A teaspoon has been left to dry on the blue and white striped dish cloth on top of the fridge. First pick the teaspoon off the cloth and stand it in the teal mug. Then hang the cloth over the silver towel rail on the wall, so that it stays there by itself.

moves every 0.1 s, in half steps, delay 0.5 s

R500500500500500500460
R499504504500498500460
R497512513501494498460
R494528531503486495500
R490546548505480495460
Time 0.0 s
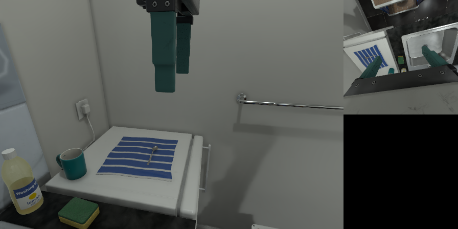C523 R496514312500600500479500402110

R487560561506474492460
R485566570506468490481
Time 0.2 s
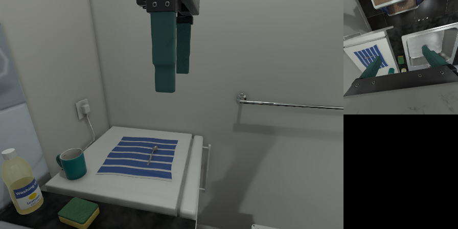C523 R496515313500600500480500402099

R484570574506468490500
R484568574508468492500
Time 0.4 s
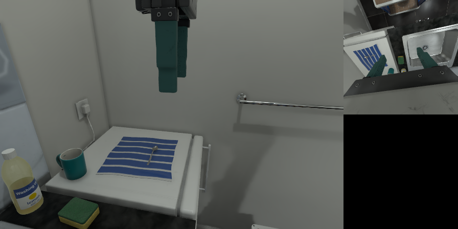C523 R495517316502600501484501401070

R484568574508466492500
R482570575508466490500
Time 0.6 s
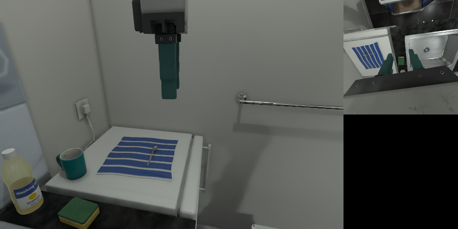C523 R493526324505600504497504400024

R482570575508468490500
R482570575508468490500
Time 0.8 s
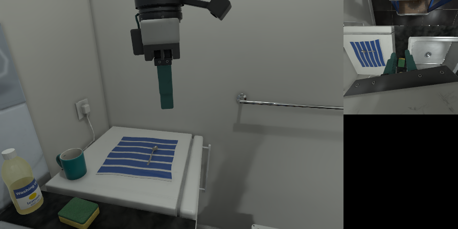C523 R492532331508600506507505400024

R482568575508468492500
R482568575506468492500
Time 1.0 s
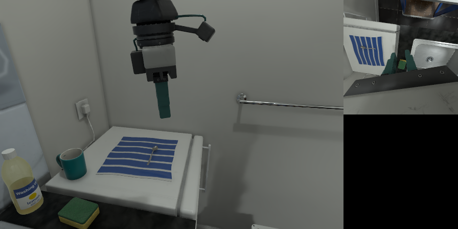C523 R490539339510599510520508402024

R482568575506466492500
R480570575508466492500
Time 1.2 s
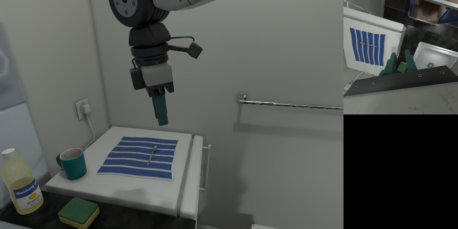C523 R488547347513598513533509406024

R482568575508468490500
R480568575508468490500
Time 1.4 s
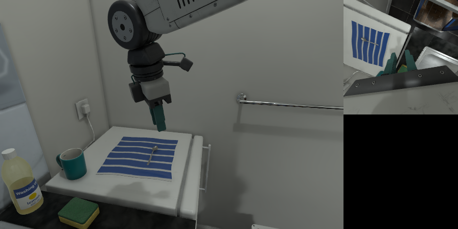C523 R486555356514597518545510411024

R481570577508466492500
R480568575508466492500
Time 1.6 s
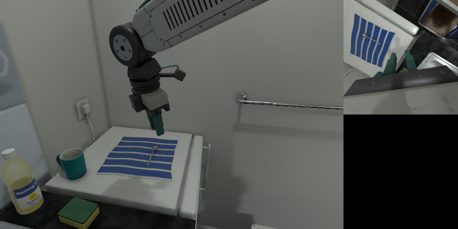C523 R484563364515597521556509418024

R480568575508468492500
R478568576508468492500
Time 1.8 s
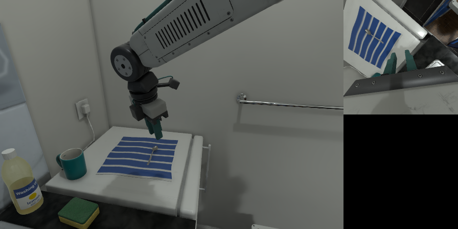C523 R481573375516595527569509428024

R478568576508466492500
R480568575508466492500
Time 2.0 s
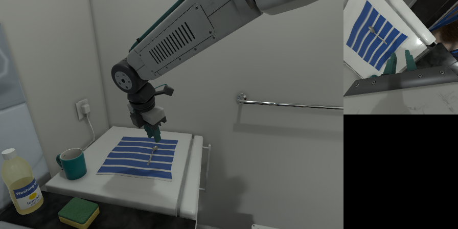C523 R480579381516594530576508435024

R481564571506468492500
R482558565506472492500
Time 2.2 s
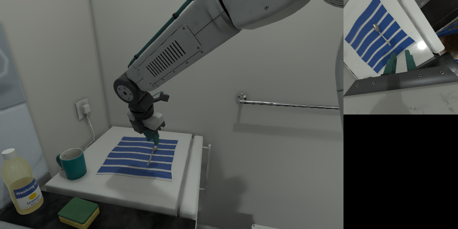C523 R478587390515593534584507445024

R485544552507478494500
R488530532505486497500
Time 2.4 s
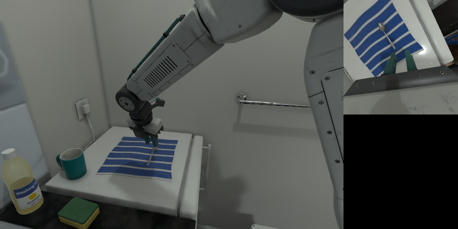C523 R476594398514591539590505457024

R494514516502492499500
hold
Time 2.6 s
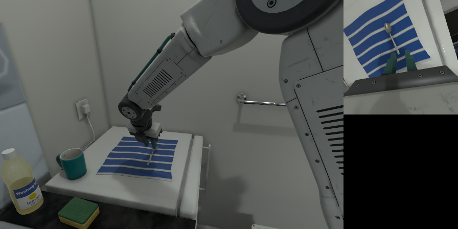C523 R473604408511590543596502471024

hold
R500500500
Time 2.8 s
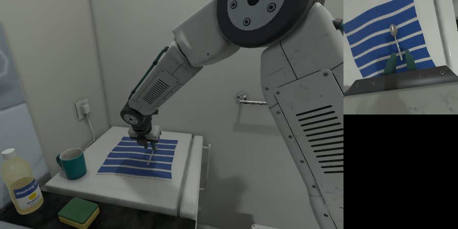C523 R472608412510589545597500477024

R501508502
R500520506
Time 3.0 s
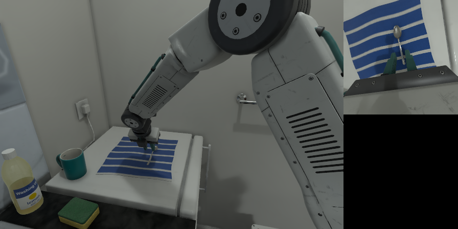C523 R471609414509588546598500480024

R498536509
R499548511500498500500
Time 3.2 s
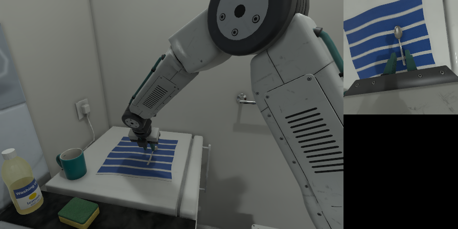C523 R471609414509588546598500481024

R501546510
R500536508500498500500
R499526504
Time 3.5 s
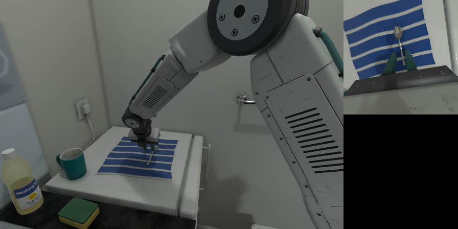C523 R471612415509588546598500481024

R500516500
R500512500
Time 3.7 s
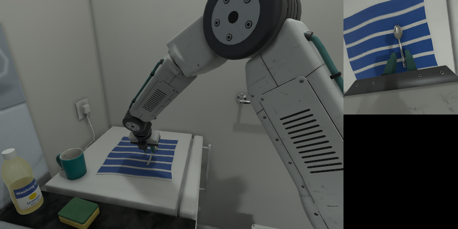C523 R471615416509588546598500481024

R500512500500500500490
R499512498500500500490
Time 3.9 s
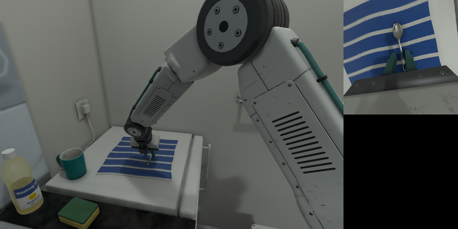C523 R471621417509588546598500482024

R500512500500500500490
R500512500498500501490
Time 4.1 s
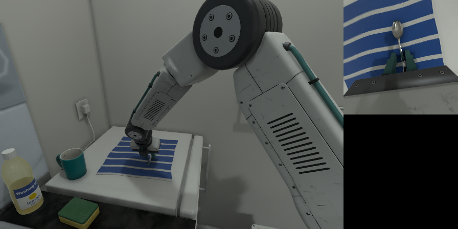C523 R471622417508588546598500482024

R502512499498500501493
R502512499500500500493
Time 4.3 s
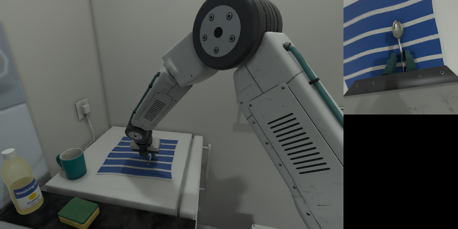C523 R471622417508588546598500482024

hold
hold
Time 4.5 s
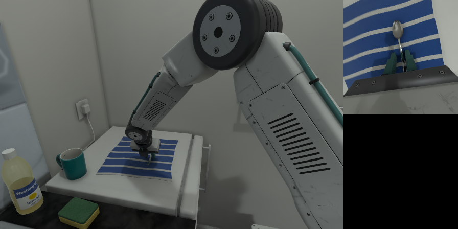C523 R471622417508588547598500482014

hold
hold
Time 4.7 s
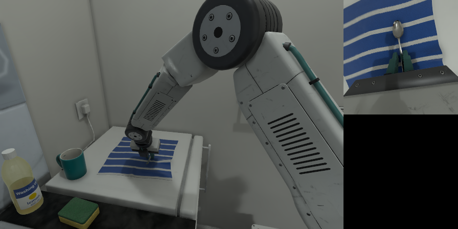C523 R471622417508588547598500482007

hold
hold
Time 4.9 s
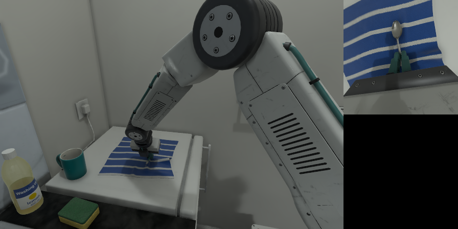C523 R471622417508588547598501482007

hold
R502512499498500499500
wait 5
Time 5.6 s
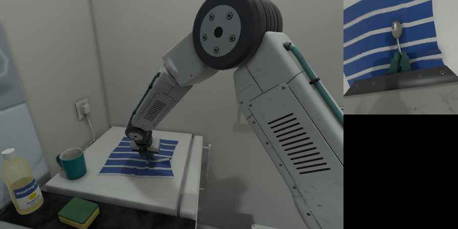C523 R471622417508588547598500482007

hold
hold
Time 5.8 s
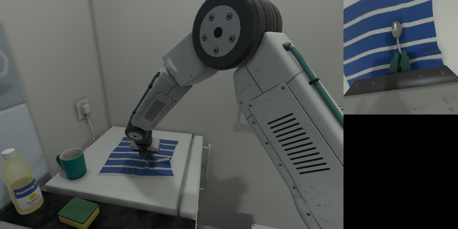C523 R471622417508588547598500482007

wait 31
R501498498498500501500
R499482498497502503500
R488452495491508506500
R475430490487514512500
R459436484484518517500
R447452479478520518500
R441460478476522519500
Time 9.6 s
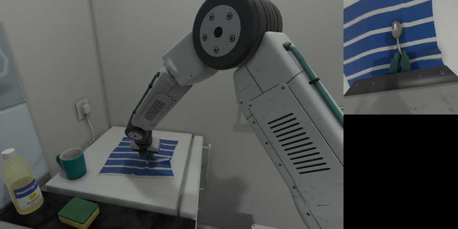C523 R471621417508589546598500482007

R441462478478522520500
R440464476478522520500
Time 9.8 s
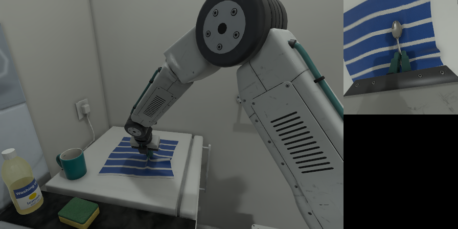C523 R468613416506591541597504476007

R439462479476522521500
R439462479476522521500
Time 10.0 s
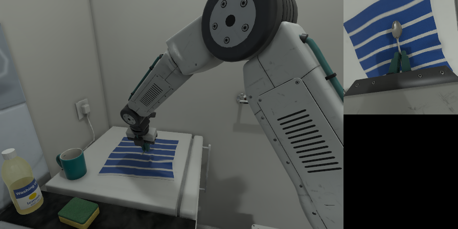C523 R464609414504594535595508470007

R441462478478522520500
R439462479478522520500
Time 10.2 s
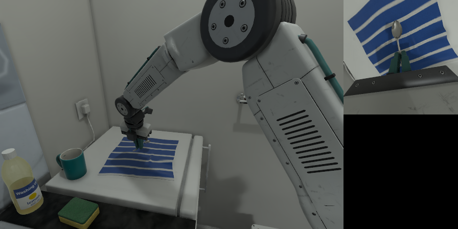C523 R457604412499596526591511461007

R439462479476522521500
R439462479476522521500
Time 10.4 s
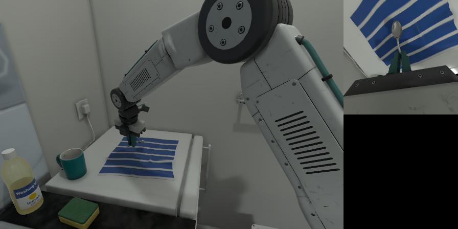C523 R449599408492598516585515450007

R439460479478522520500
R437460479478522520500
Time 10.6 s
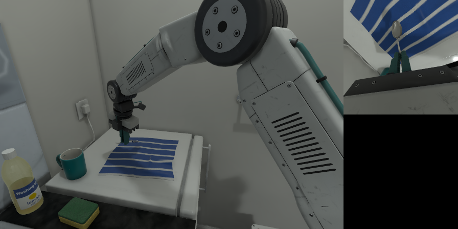C523 R442595406486599509579517442007

R439460479479522522500
R439460481477522523500
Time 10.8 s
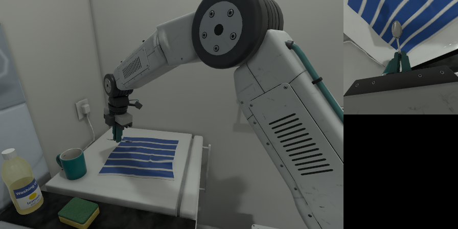C523 R435590404478598501573517433007

R437460481476522521500
R433468480478522520500
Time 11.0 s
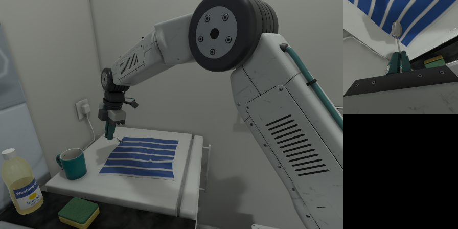C523 R428586401471596495565516426007

R430474479478522520500
R428490479478520520500
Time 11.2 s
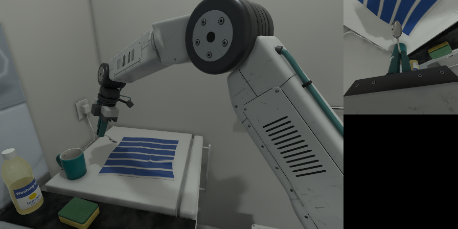C523 R421582399463592490557514419007

R428504477482518517500
R446510483487514512500
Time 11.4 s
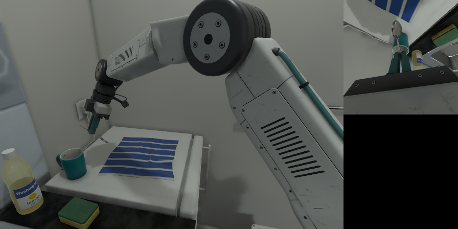C523 R416578397456589486551512415007

R466508490492508508500
R484506496
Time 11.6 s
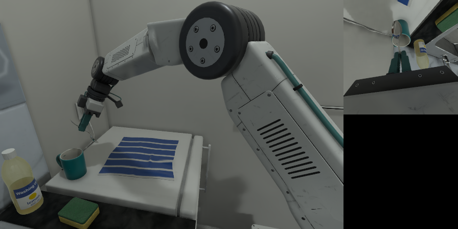C523 R406574394447583483540507409007

R495502497
hold
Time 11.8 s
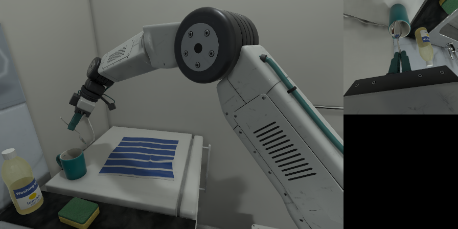C523 R400574392442579481535503406007

hold
R502510499
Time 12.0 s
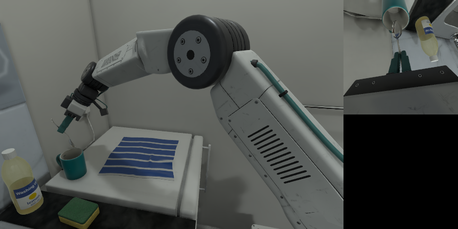C523 R394576391437575480530500405007

R504524501
R509546502
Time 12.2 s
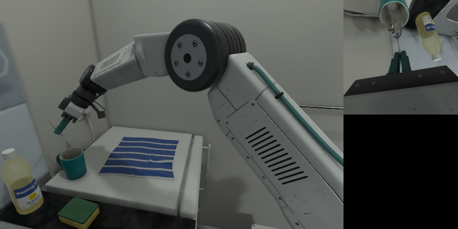C523 R393576390437575480530500405007

R511564501
R513574501
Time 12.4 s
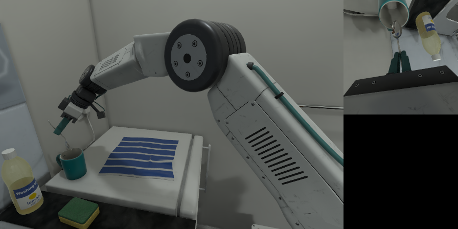C523 R393576390437575480530500405007

R513572503
R511556501
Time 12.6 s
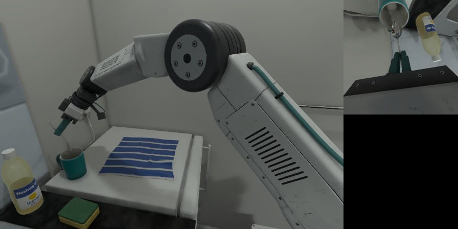C523 R394580390437575480530500405007

R506540500
R504526501
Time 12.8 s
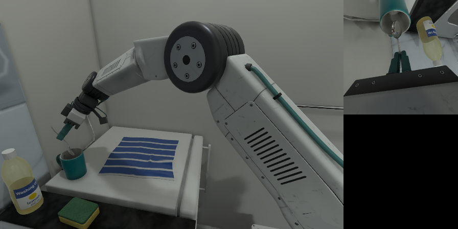C523 R395586390437575480530500405007

R505520503501500502509
R502508501
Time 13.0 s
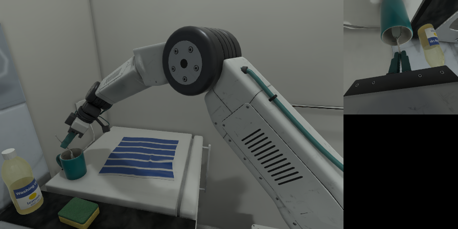C523 R396594391437575480530500405007

hold
hold
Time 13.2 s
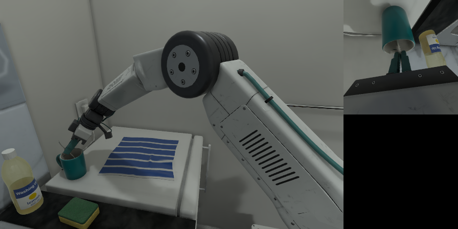C523 R397599391437575480530500405007

R502500499
hold
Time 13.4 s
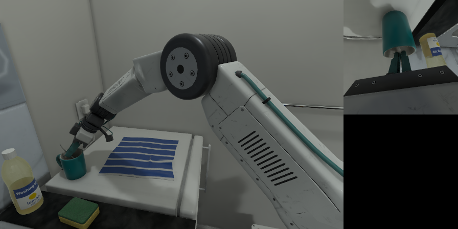C523 R397601391436574480530500405007

hold
hold
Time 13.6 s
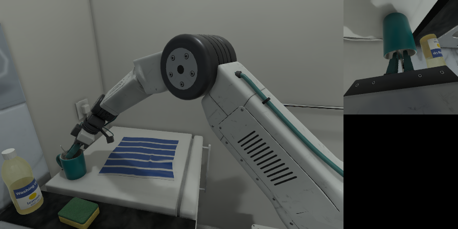C523 R397601391436574480530500405016

R502486499
R504470501
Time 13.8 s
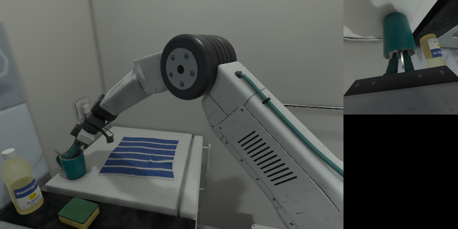C523 R397601391436574480530500405016

R511444503
R520428505501502496500
R543434505501506487500
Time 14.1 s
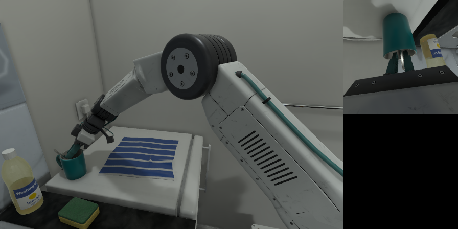C523 R397601391436574480530500405016

R566458508503512479534
R581482508503516472500
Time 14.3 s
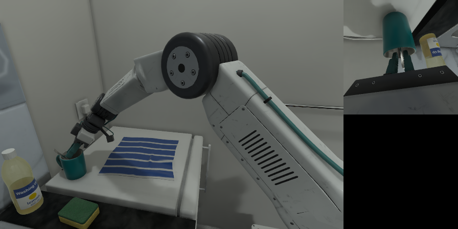C523 R398598391436574480530500405016

R586500504502516468500
R588514506502516467500
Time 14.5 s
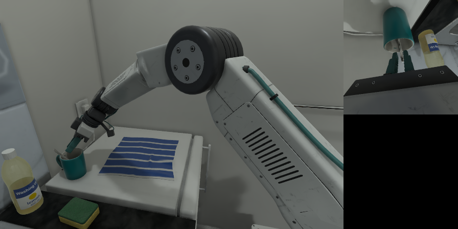C523 R401588392438576481529500404016

R591524507504518466500
R590538505504518466500
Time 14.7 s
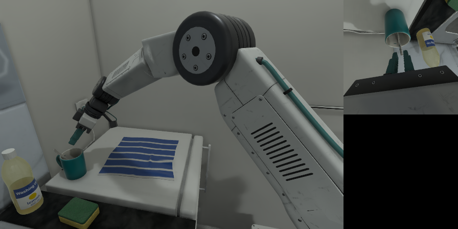C523 R407585393442580484525499403016

R590552503502516467500
R588564506502516467500
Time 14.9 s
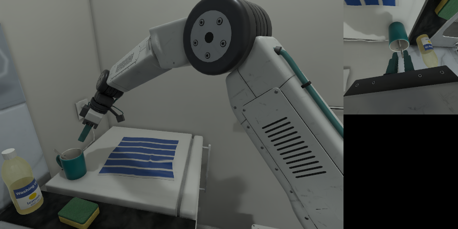C523 R417585393451586488519497402016

R586572504504516468500
R580570504503516470500
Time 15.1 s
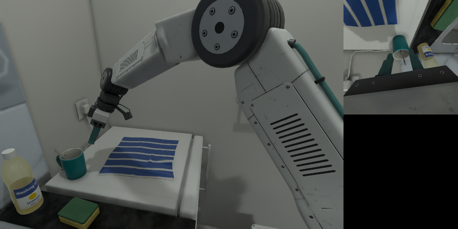C523 R427587394462592492512497401050

R569562505501514473500
R550546503501510481500
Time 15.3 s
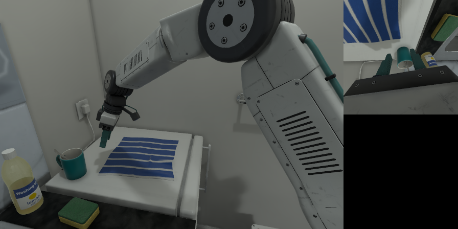C523 R439594395476597496503497400050

R531526500501504489500
R515510500500502494500
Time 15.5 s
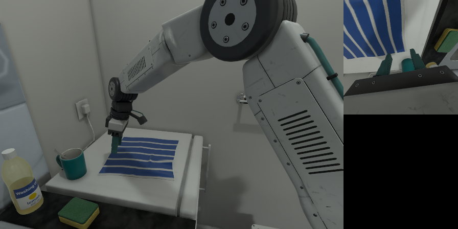C523 R449602395487599499497498400050

hold
hold
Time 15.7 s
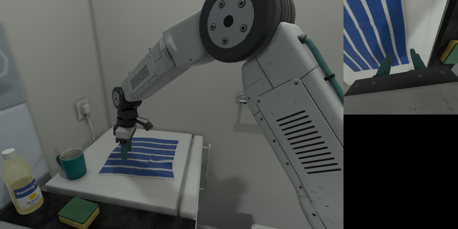C523 R454608396495600499492499400050

R499508498
R499518498
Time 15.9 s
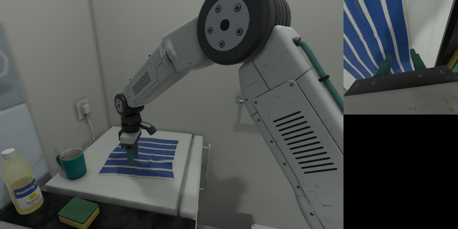C523 R459611396499600500490500400050

R498534499
R498544499
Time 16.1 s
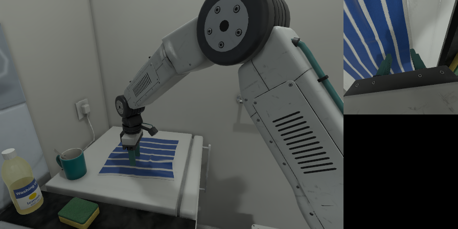C523 R459611396500600500490500401050

R498542501
R500532500
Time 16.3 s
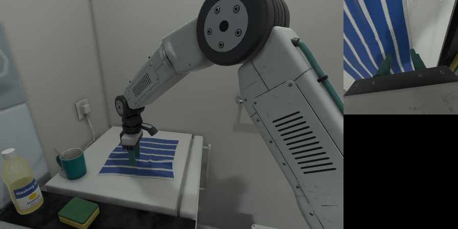C523 R459612396500600500490500401050

R500524500
R500516500502500499490
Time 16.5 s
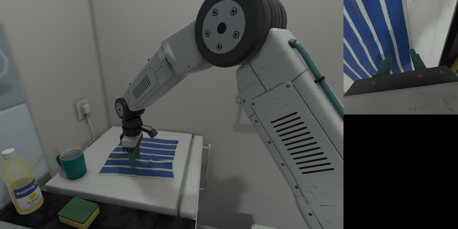C523 R458615396500600500490500401050

R500508500
R500508500500500500490
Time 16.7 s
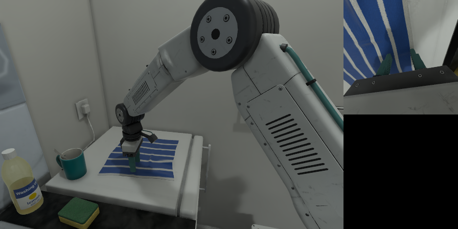C523 R458621396500600499490500401050

R500510500
R500510500500500500490
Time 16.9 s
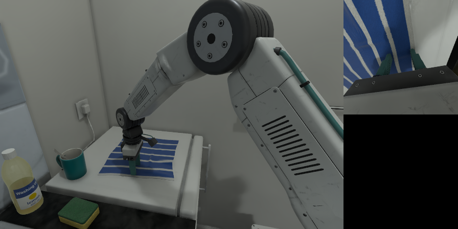C523 R458623396500600500490500401050

R502512499500500500490
R502512499500500500490
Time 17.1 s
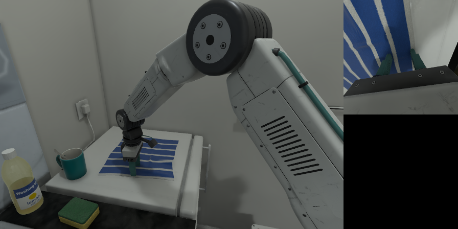C523 R458623396500600500490500401050

R502512499502500499490
R502510499502500499490
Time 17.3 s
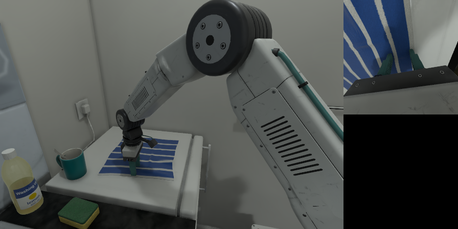C523 R458623396500600500490500401040

R501510498499500498490
R500508500499500498492
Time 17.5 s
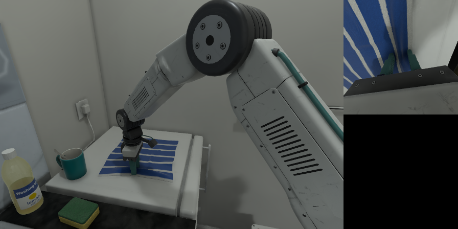C523 R458623396500600500490500401026

R500508500500500500495
hold
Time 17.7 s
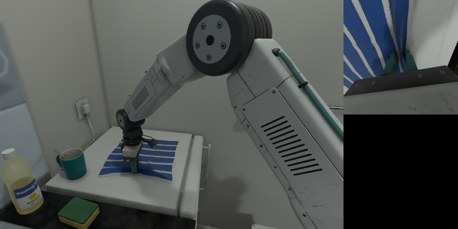C523 R458623396500600500490500401016

hold
R504500501
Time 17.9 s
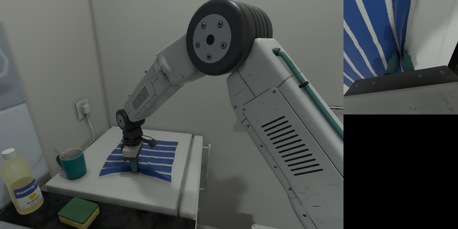C523 R458623396500600500490500401006

R506486500502500499500
R511462503504500499500
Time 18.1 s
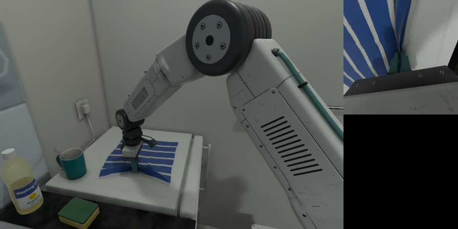C523 R458623396500600500490500401003

R518440504504500499500
R524420504506502498500
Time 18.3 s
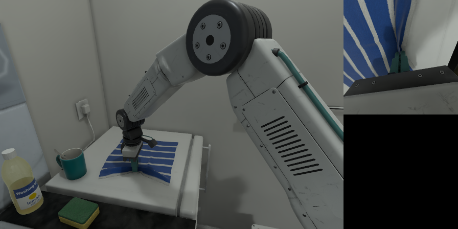C523 R458623396500600500490500401003

R526404506506502498500
R531398506506500498500
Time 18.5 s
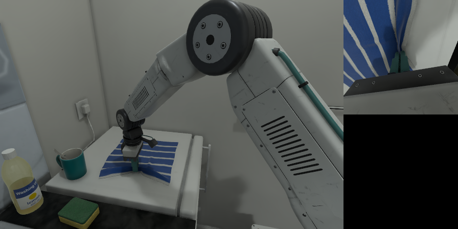C523 R459622396500600500490500401003

R537398509508500498500
R542400510508502500500
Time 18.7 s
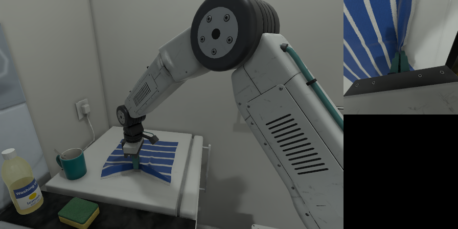C523 R461616397500600502490502401003

R548402510508502498500
R553406511508502498500
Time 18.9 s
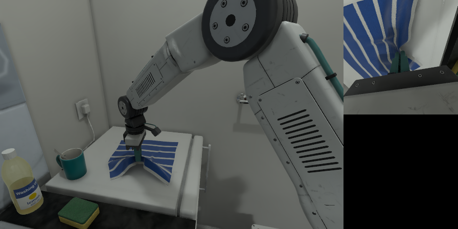C523 R464602397501600505489505401003

R557408514508502498500
R566412514508500498500
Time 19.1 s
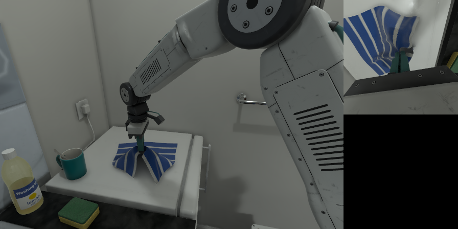C523 R469591398501600508489508401003

R570418515510500497500
R574422516510502497500
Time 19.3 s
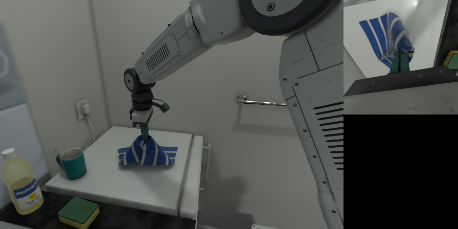C523 R473582399502599510488510401003

R577426517510502497500
R583430518510502497500
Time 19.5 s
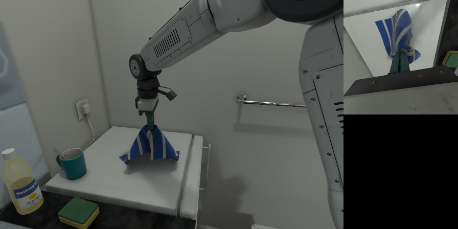C523 R479572401502599513488513402003

R585434517510502497500
R587436517510502497500
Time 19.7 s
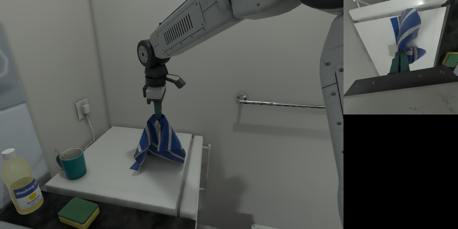C523 R489561403503598518488518402003

R588438518510502497500
R590438520510502497500
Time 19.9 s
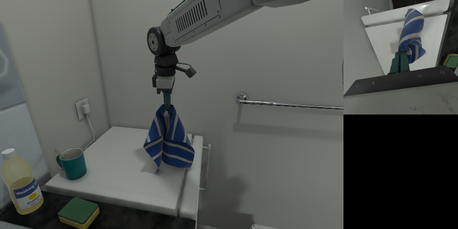C523 R498552405504598521487522403003

R589438518510502497500
R588438518512502499500
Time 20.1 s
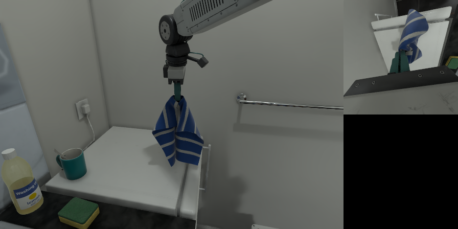C523 R505547407504597524487524404003

R588438518512502497500
R589436518510502497500
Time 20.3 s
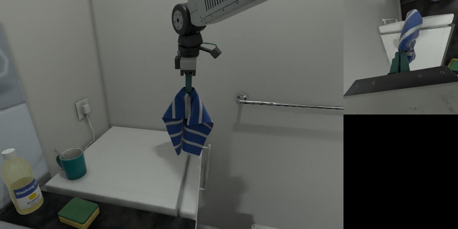C523 R515540409505596528486528405003

R588438518510502497500
R589438518510502497500
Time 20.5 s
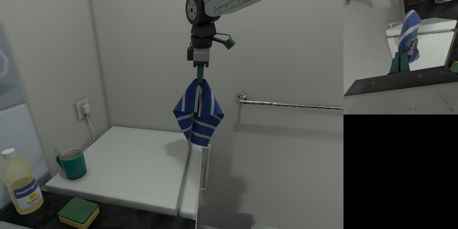C523 R528531411506595532485533407003

R588438518510500497500
R590440520510502497500
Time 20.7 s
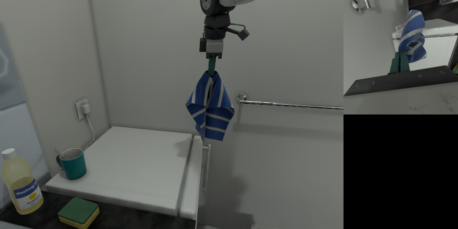C523 R538524413506593536485537408003

R591444524510502497500
R594448527510502497500
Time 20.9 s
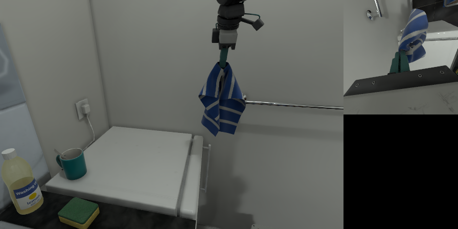C523 R545519415507592539485539409003

R593454532510502497500
R590462534510502497500
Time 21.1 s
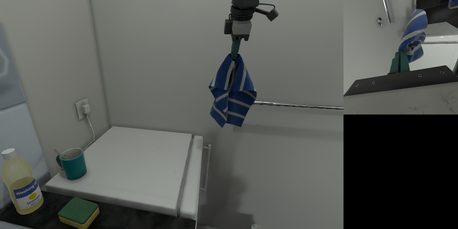C523 R558510418508590543485543411003

R584470536508502498500
R580476537506500498500
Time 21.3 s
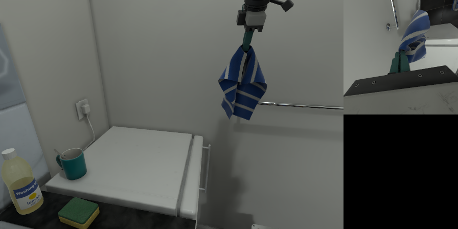C523 R566505420508589545485546412003

R579484541506500498500
R577488542506502498500
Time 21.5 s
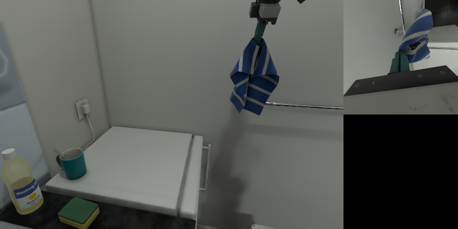C523 R579499424509587549484550415003

R578490544506502498500
R576496546
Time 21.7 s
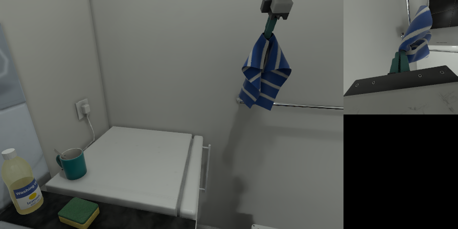C523 R586496427510586551484551416003

R574500547504500499500
R565500545504500499500
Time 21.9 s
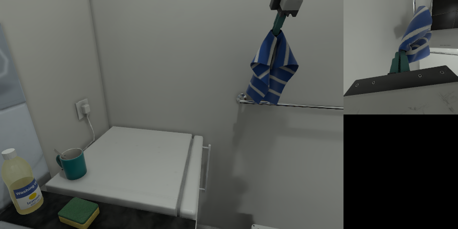C523 R597494433510584553484554417003

R555500537504502499500
R538502527
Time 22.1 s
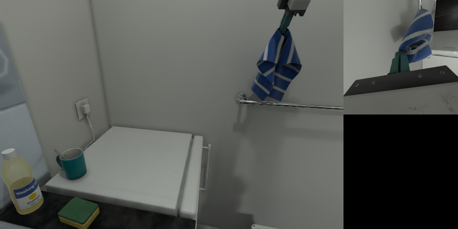C523 R603493437510584554484555418003

R524500514
R510498506
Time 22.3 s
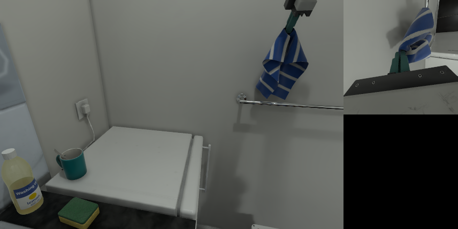C523 R614493444510583555484556419003

R502500501502500499500
R500500500
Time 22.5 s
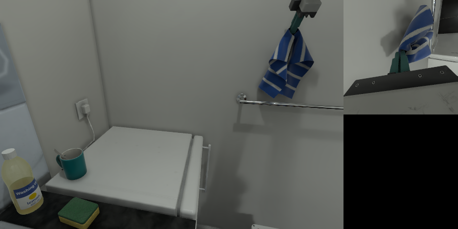C523 R618493447511582555484557419003

hold
hold
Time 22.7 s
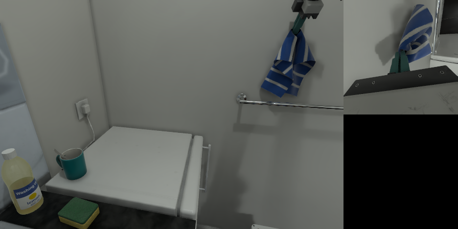C523 R621494449511582556484557419003

hold
hold
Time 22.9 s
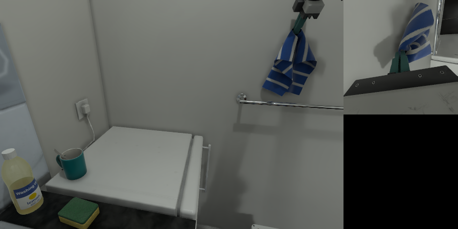C523 R621494449511582556484557420003

hold
hold
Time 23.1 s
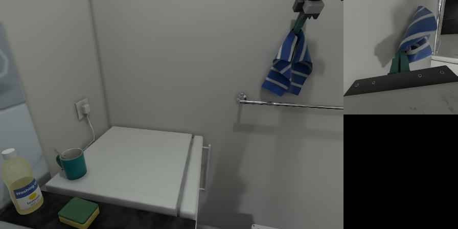C523 R621494449511582556484557420003

hold
hold
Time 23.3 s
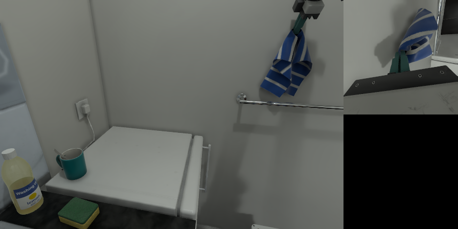C523 R621494449511582556484558420003

hold
hold
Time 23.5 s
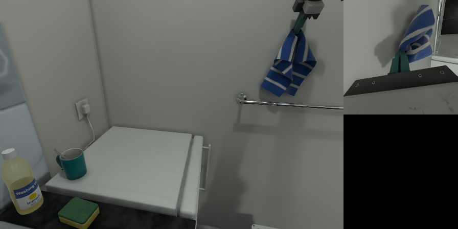C523 R621494449511582556484558420003

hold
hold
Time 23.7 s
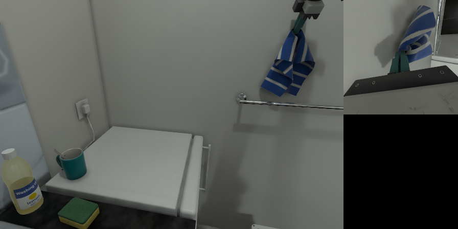C523 R621494449511582556484558420003

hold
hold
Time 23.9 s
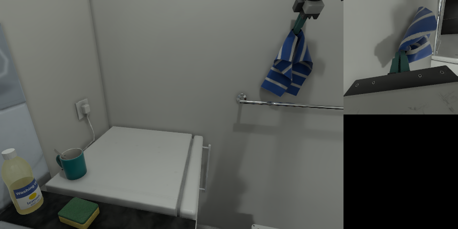C523 R621494449511582556484558420003

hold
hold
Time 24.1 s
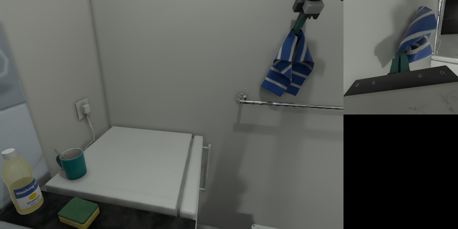C523 R621494449511582556484558420003

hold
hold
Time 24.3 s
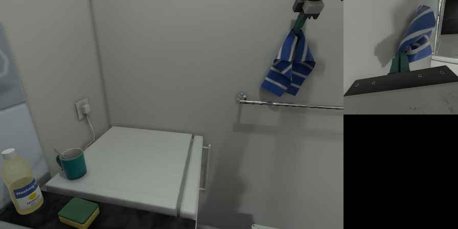C523 R621494449511582556484558420003

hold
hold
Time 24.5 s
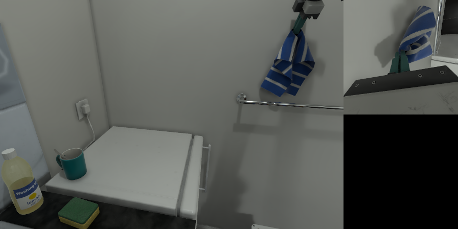C523 R621494449511582556484558420003

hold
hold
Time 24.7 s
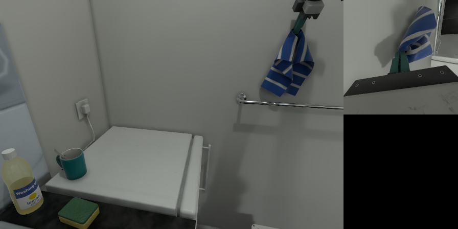C523 R621494449511582556484558420003

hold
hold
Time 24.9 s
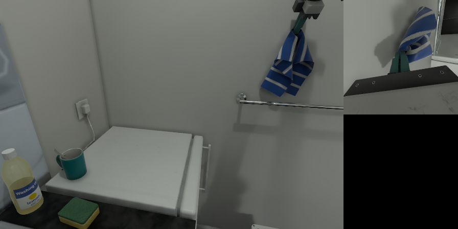C523 R621494449511582556484558420003

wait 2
R500510500
R500524500
R500546500
R500564500
R501576502
R501584502
R500586500
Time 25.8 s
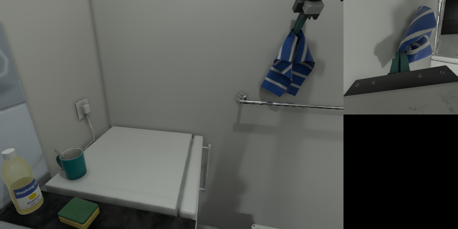C523 R621496449511582556484557420003

R498584499
R497580490
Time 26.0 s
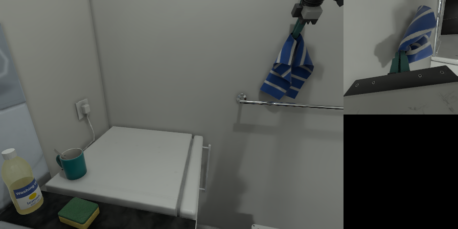C523 R621503449511582556484558420003

R496572476
R490544447
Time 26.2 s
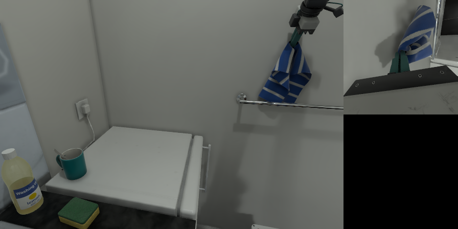C523 R621513449511582556484557420003

R483518418
R479510404
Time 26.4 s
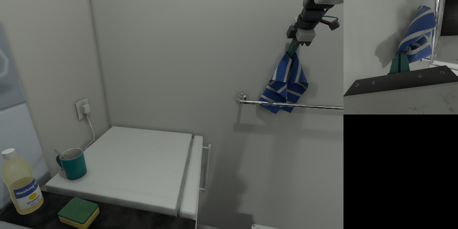C523 R621523449511582557484558420003

R480520408
R484538415
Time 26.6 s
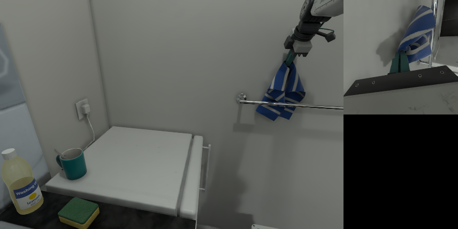C523 R621529448511582557484558420003

R485560427
R486574440
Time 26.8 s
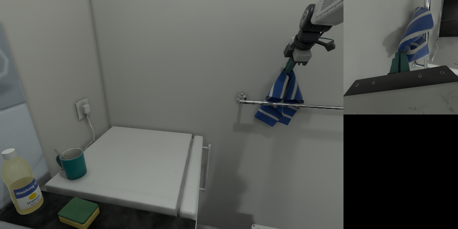C523 R619533441511582557484558420003

R489582451
R494590469
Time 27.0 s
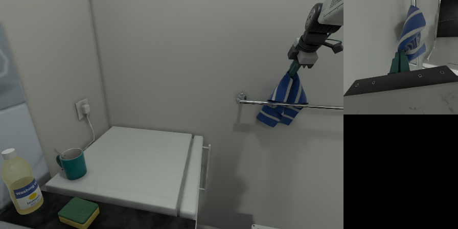C523 R617535430511581557484558420003

R498596484
R502598499
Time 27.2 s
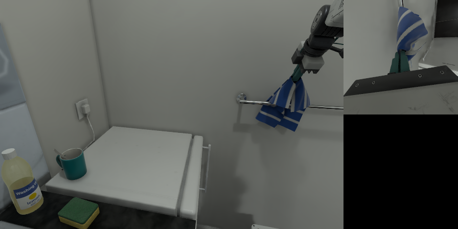C523 R615540421511581557484558420003

R504596514
R507590533
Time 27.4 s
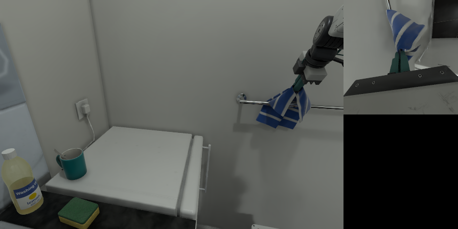C523 R614549415511582557484558420003

R508582547
R511568551
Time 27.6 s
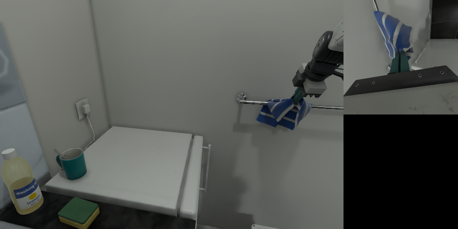C523 R613562412511582557484558420003

R510554547
R507538535
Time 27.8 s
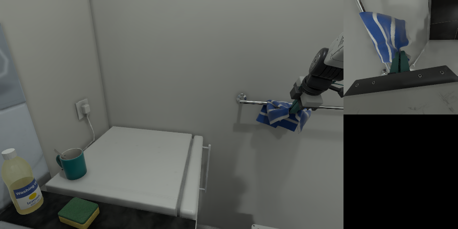C523 R614570412511582557484558420003

R504522522
R501508510
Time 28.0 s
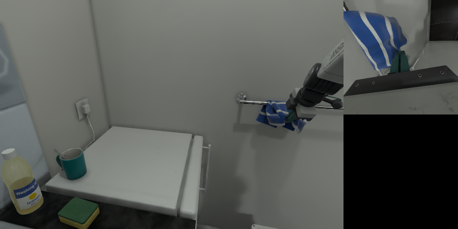C523 R614580417511582556484557420003

hold
hold
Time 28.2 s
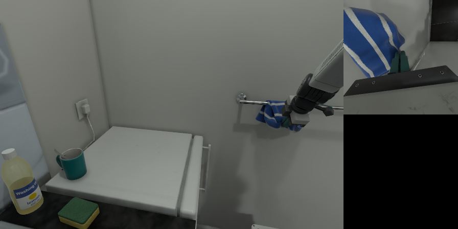C523 R616589424511582556484557420003

hold
hold
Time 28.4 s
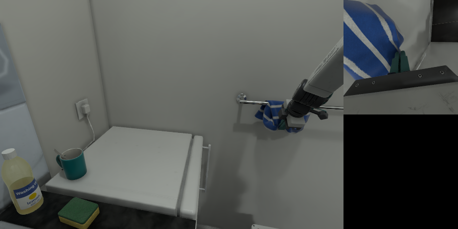C523 R616592426511582556484557420003

hold
hold
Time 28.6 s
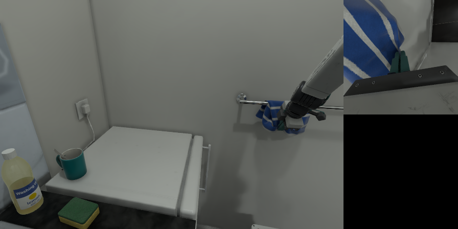C523 R616592427511582556484557420003

hold
hold
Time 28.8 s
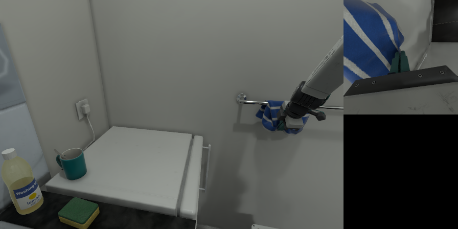C523 R616592427511582556484558420003

hold
hold
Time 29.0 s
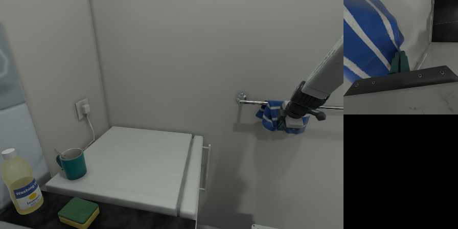C523 R616592427511582556484558420003

hold
hold
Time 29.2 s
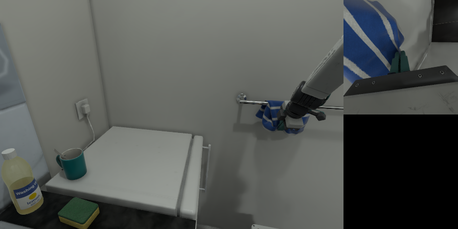C523 R616592427511582556484558420003

hold
R502500499500500500530
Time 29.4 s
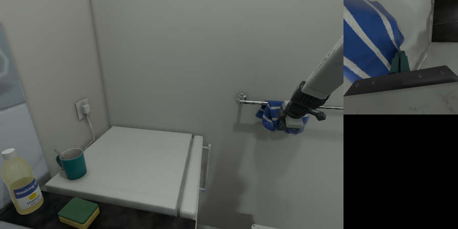C523 R616592427511582556484558420003

hold
R500500500
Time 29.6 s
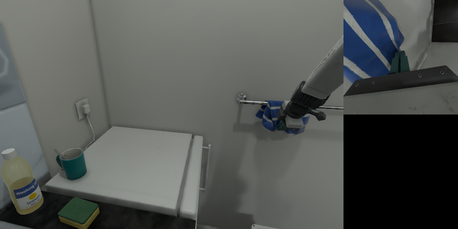C523 R616592427511582556484558420003

hold
hold
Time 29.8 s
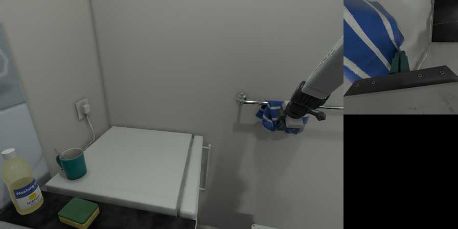C523 R616592427511582556484558420003

hold
hold
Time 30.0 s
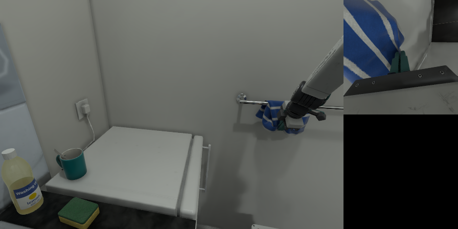C523 R617592427511582556484558420003

R498498494
R496496486
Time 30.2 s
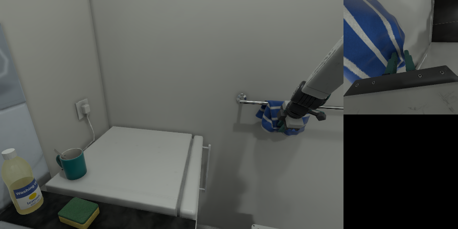C523 R616592427511582556484558420033

R494490469
R491484451
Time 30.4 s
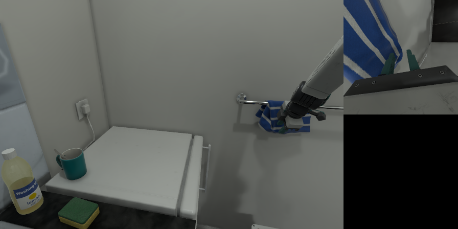C523 R616592427511582556484558420033

R487478433
R484476422
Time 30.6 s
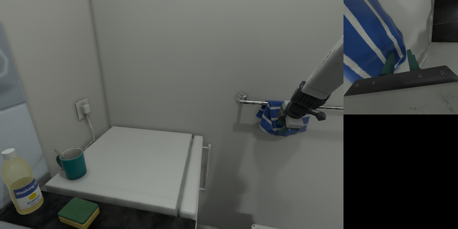C523 R616592426511582556484557420033

R484476422
R486480431
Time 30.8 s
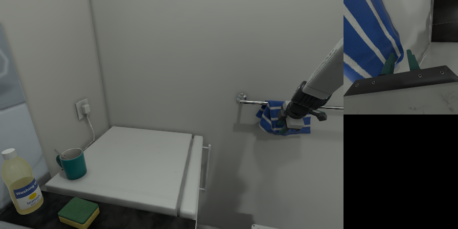C523 R615590421511582556484558420033

R491484449
R493490467
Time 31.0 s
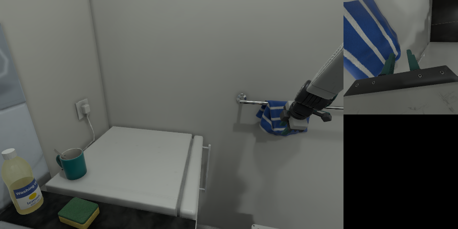C523 R614588414511582557484558420033

R497496482
hold
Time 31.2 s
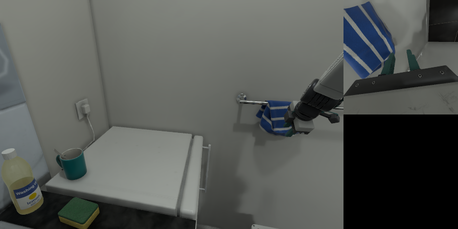C523 R612585405511582557484558420033

hold
hold
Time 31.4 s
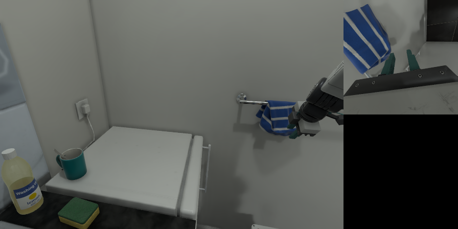C523 R611583400511582557484558420033

hold
hold
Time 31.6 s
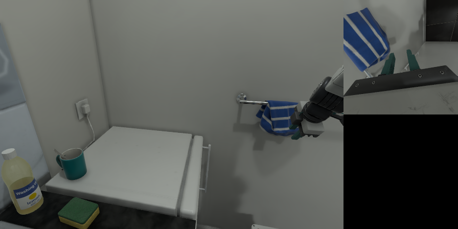C523 R611583398511582557484558420033

hold
hold
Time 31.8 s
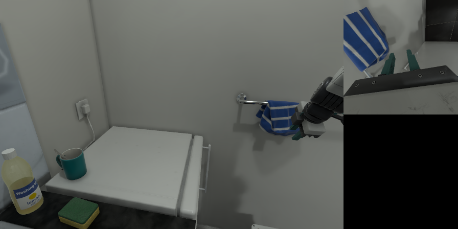C523 R611583398511582556484558420033

hold
hold
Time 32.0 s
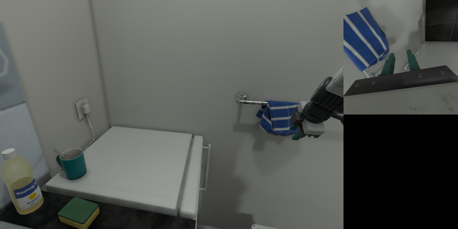C523 R611583398511582556484558420033

hold
hold
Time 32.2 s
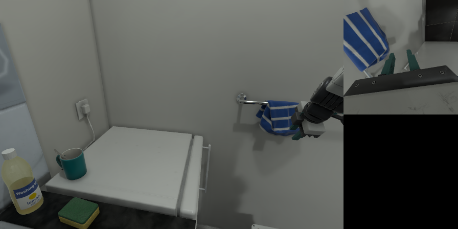C523 R611583398511582556484558420033

hold
hold
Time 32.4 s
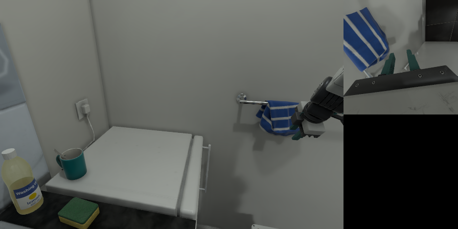C523 R611583398511582556484558420033

hold
hold
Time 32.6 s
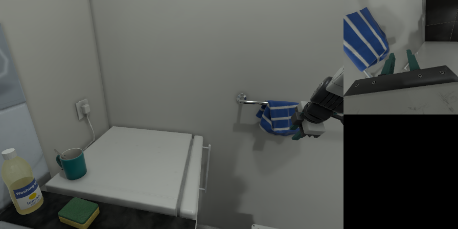C523 R611583398511582556484558420033

hold
hold
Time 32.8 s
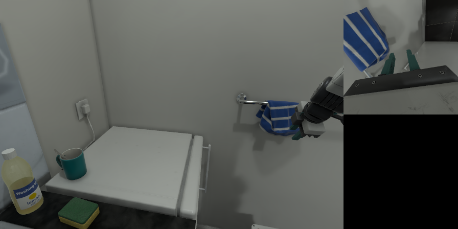C523 R611583398511582556484558420033

done
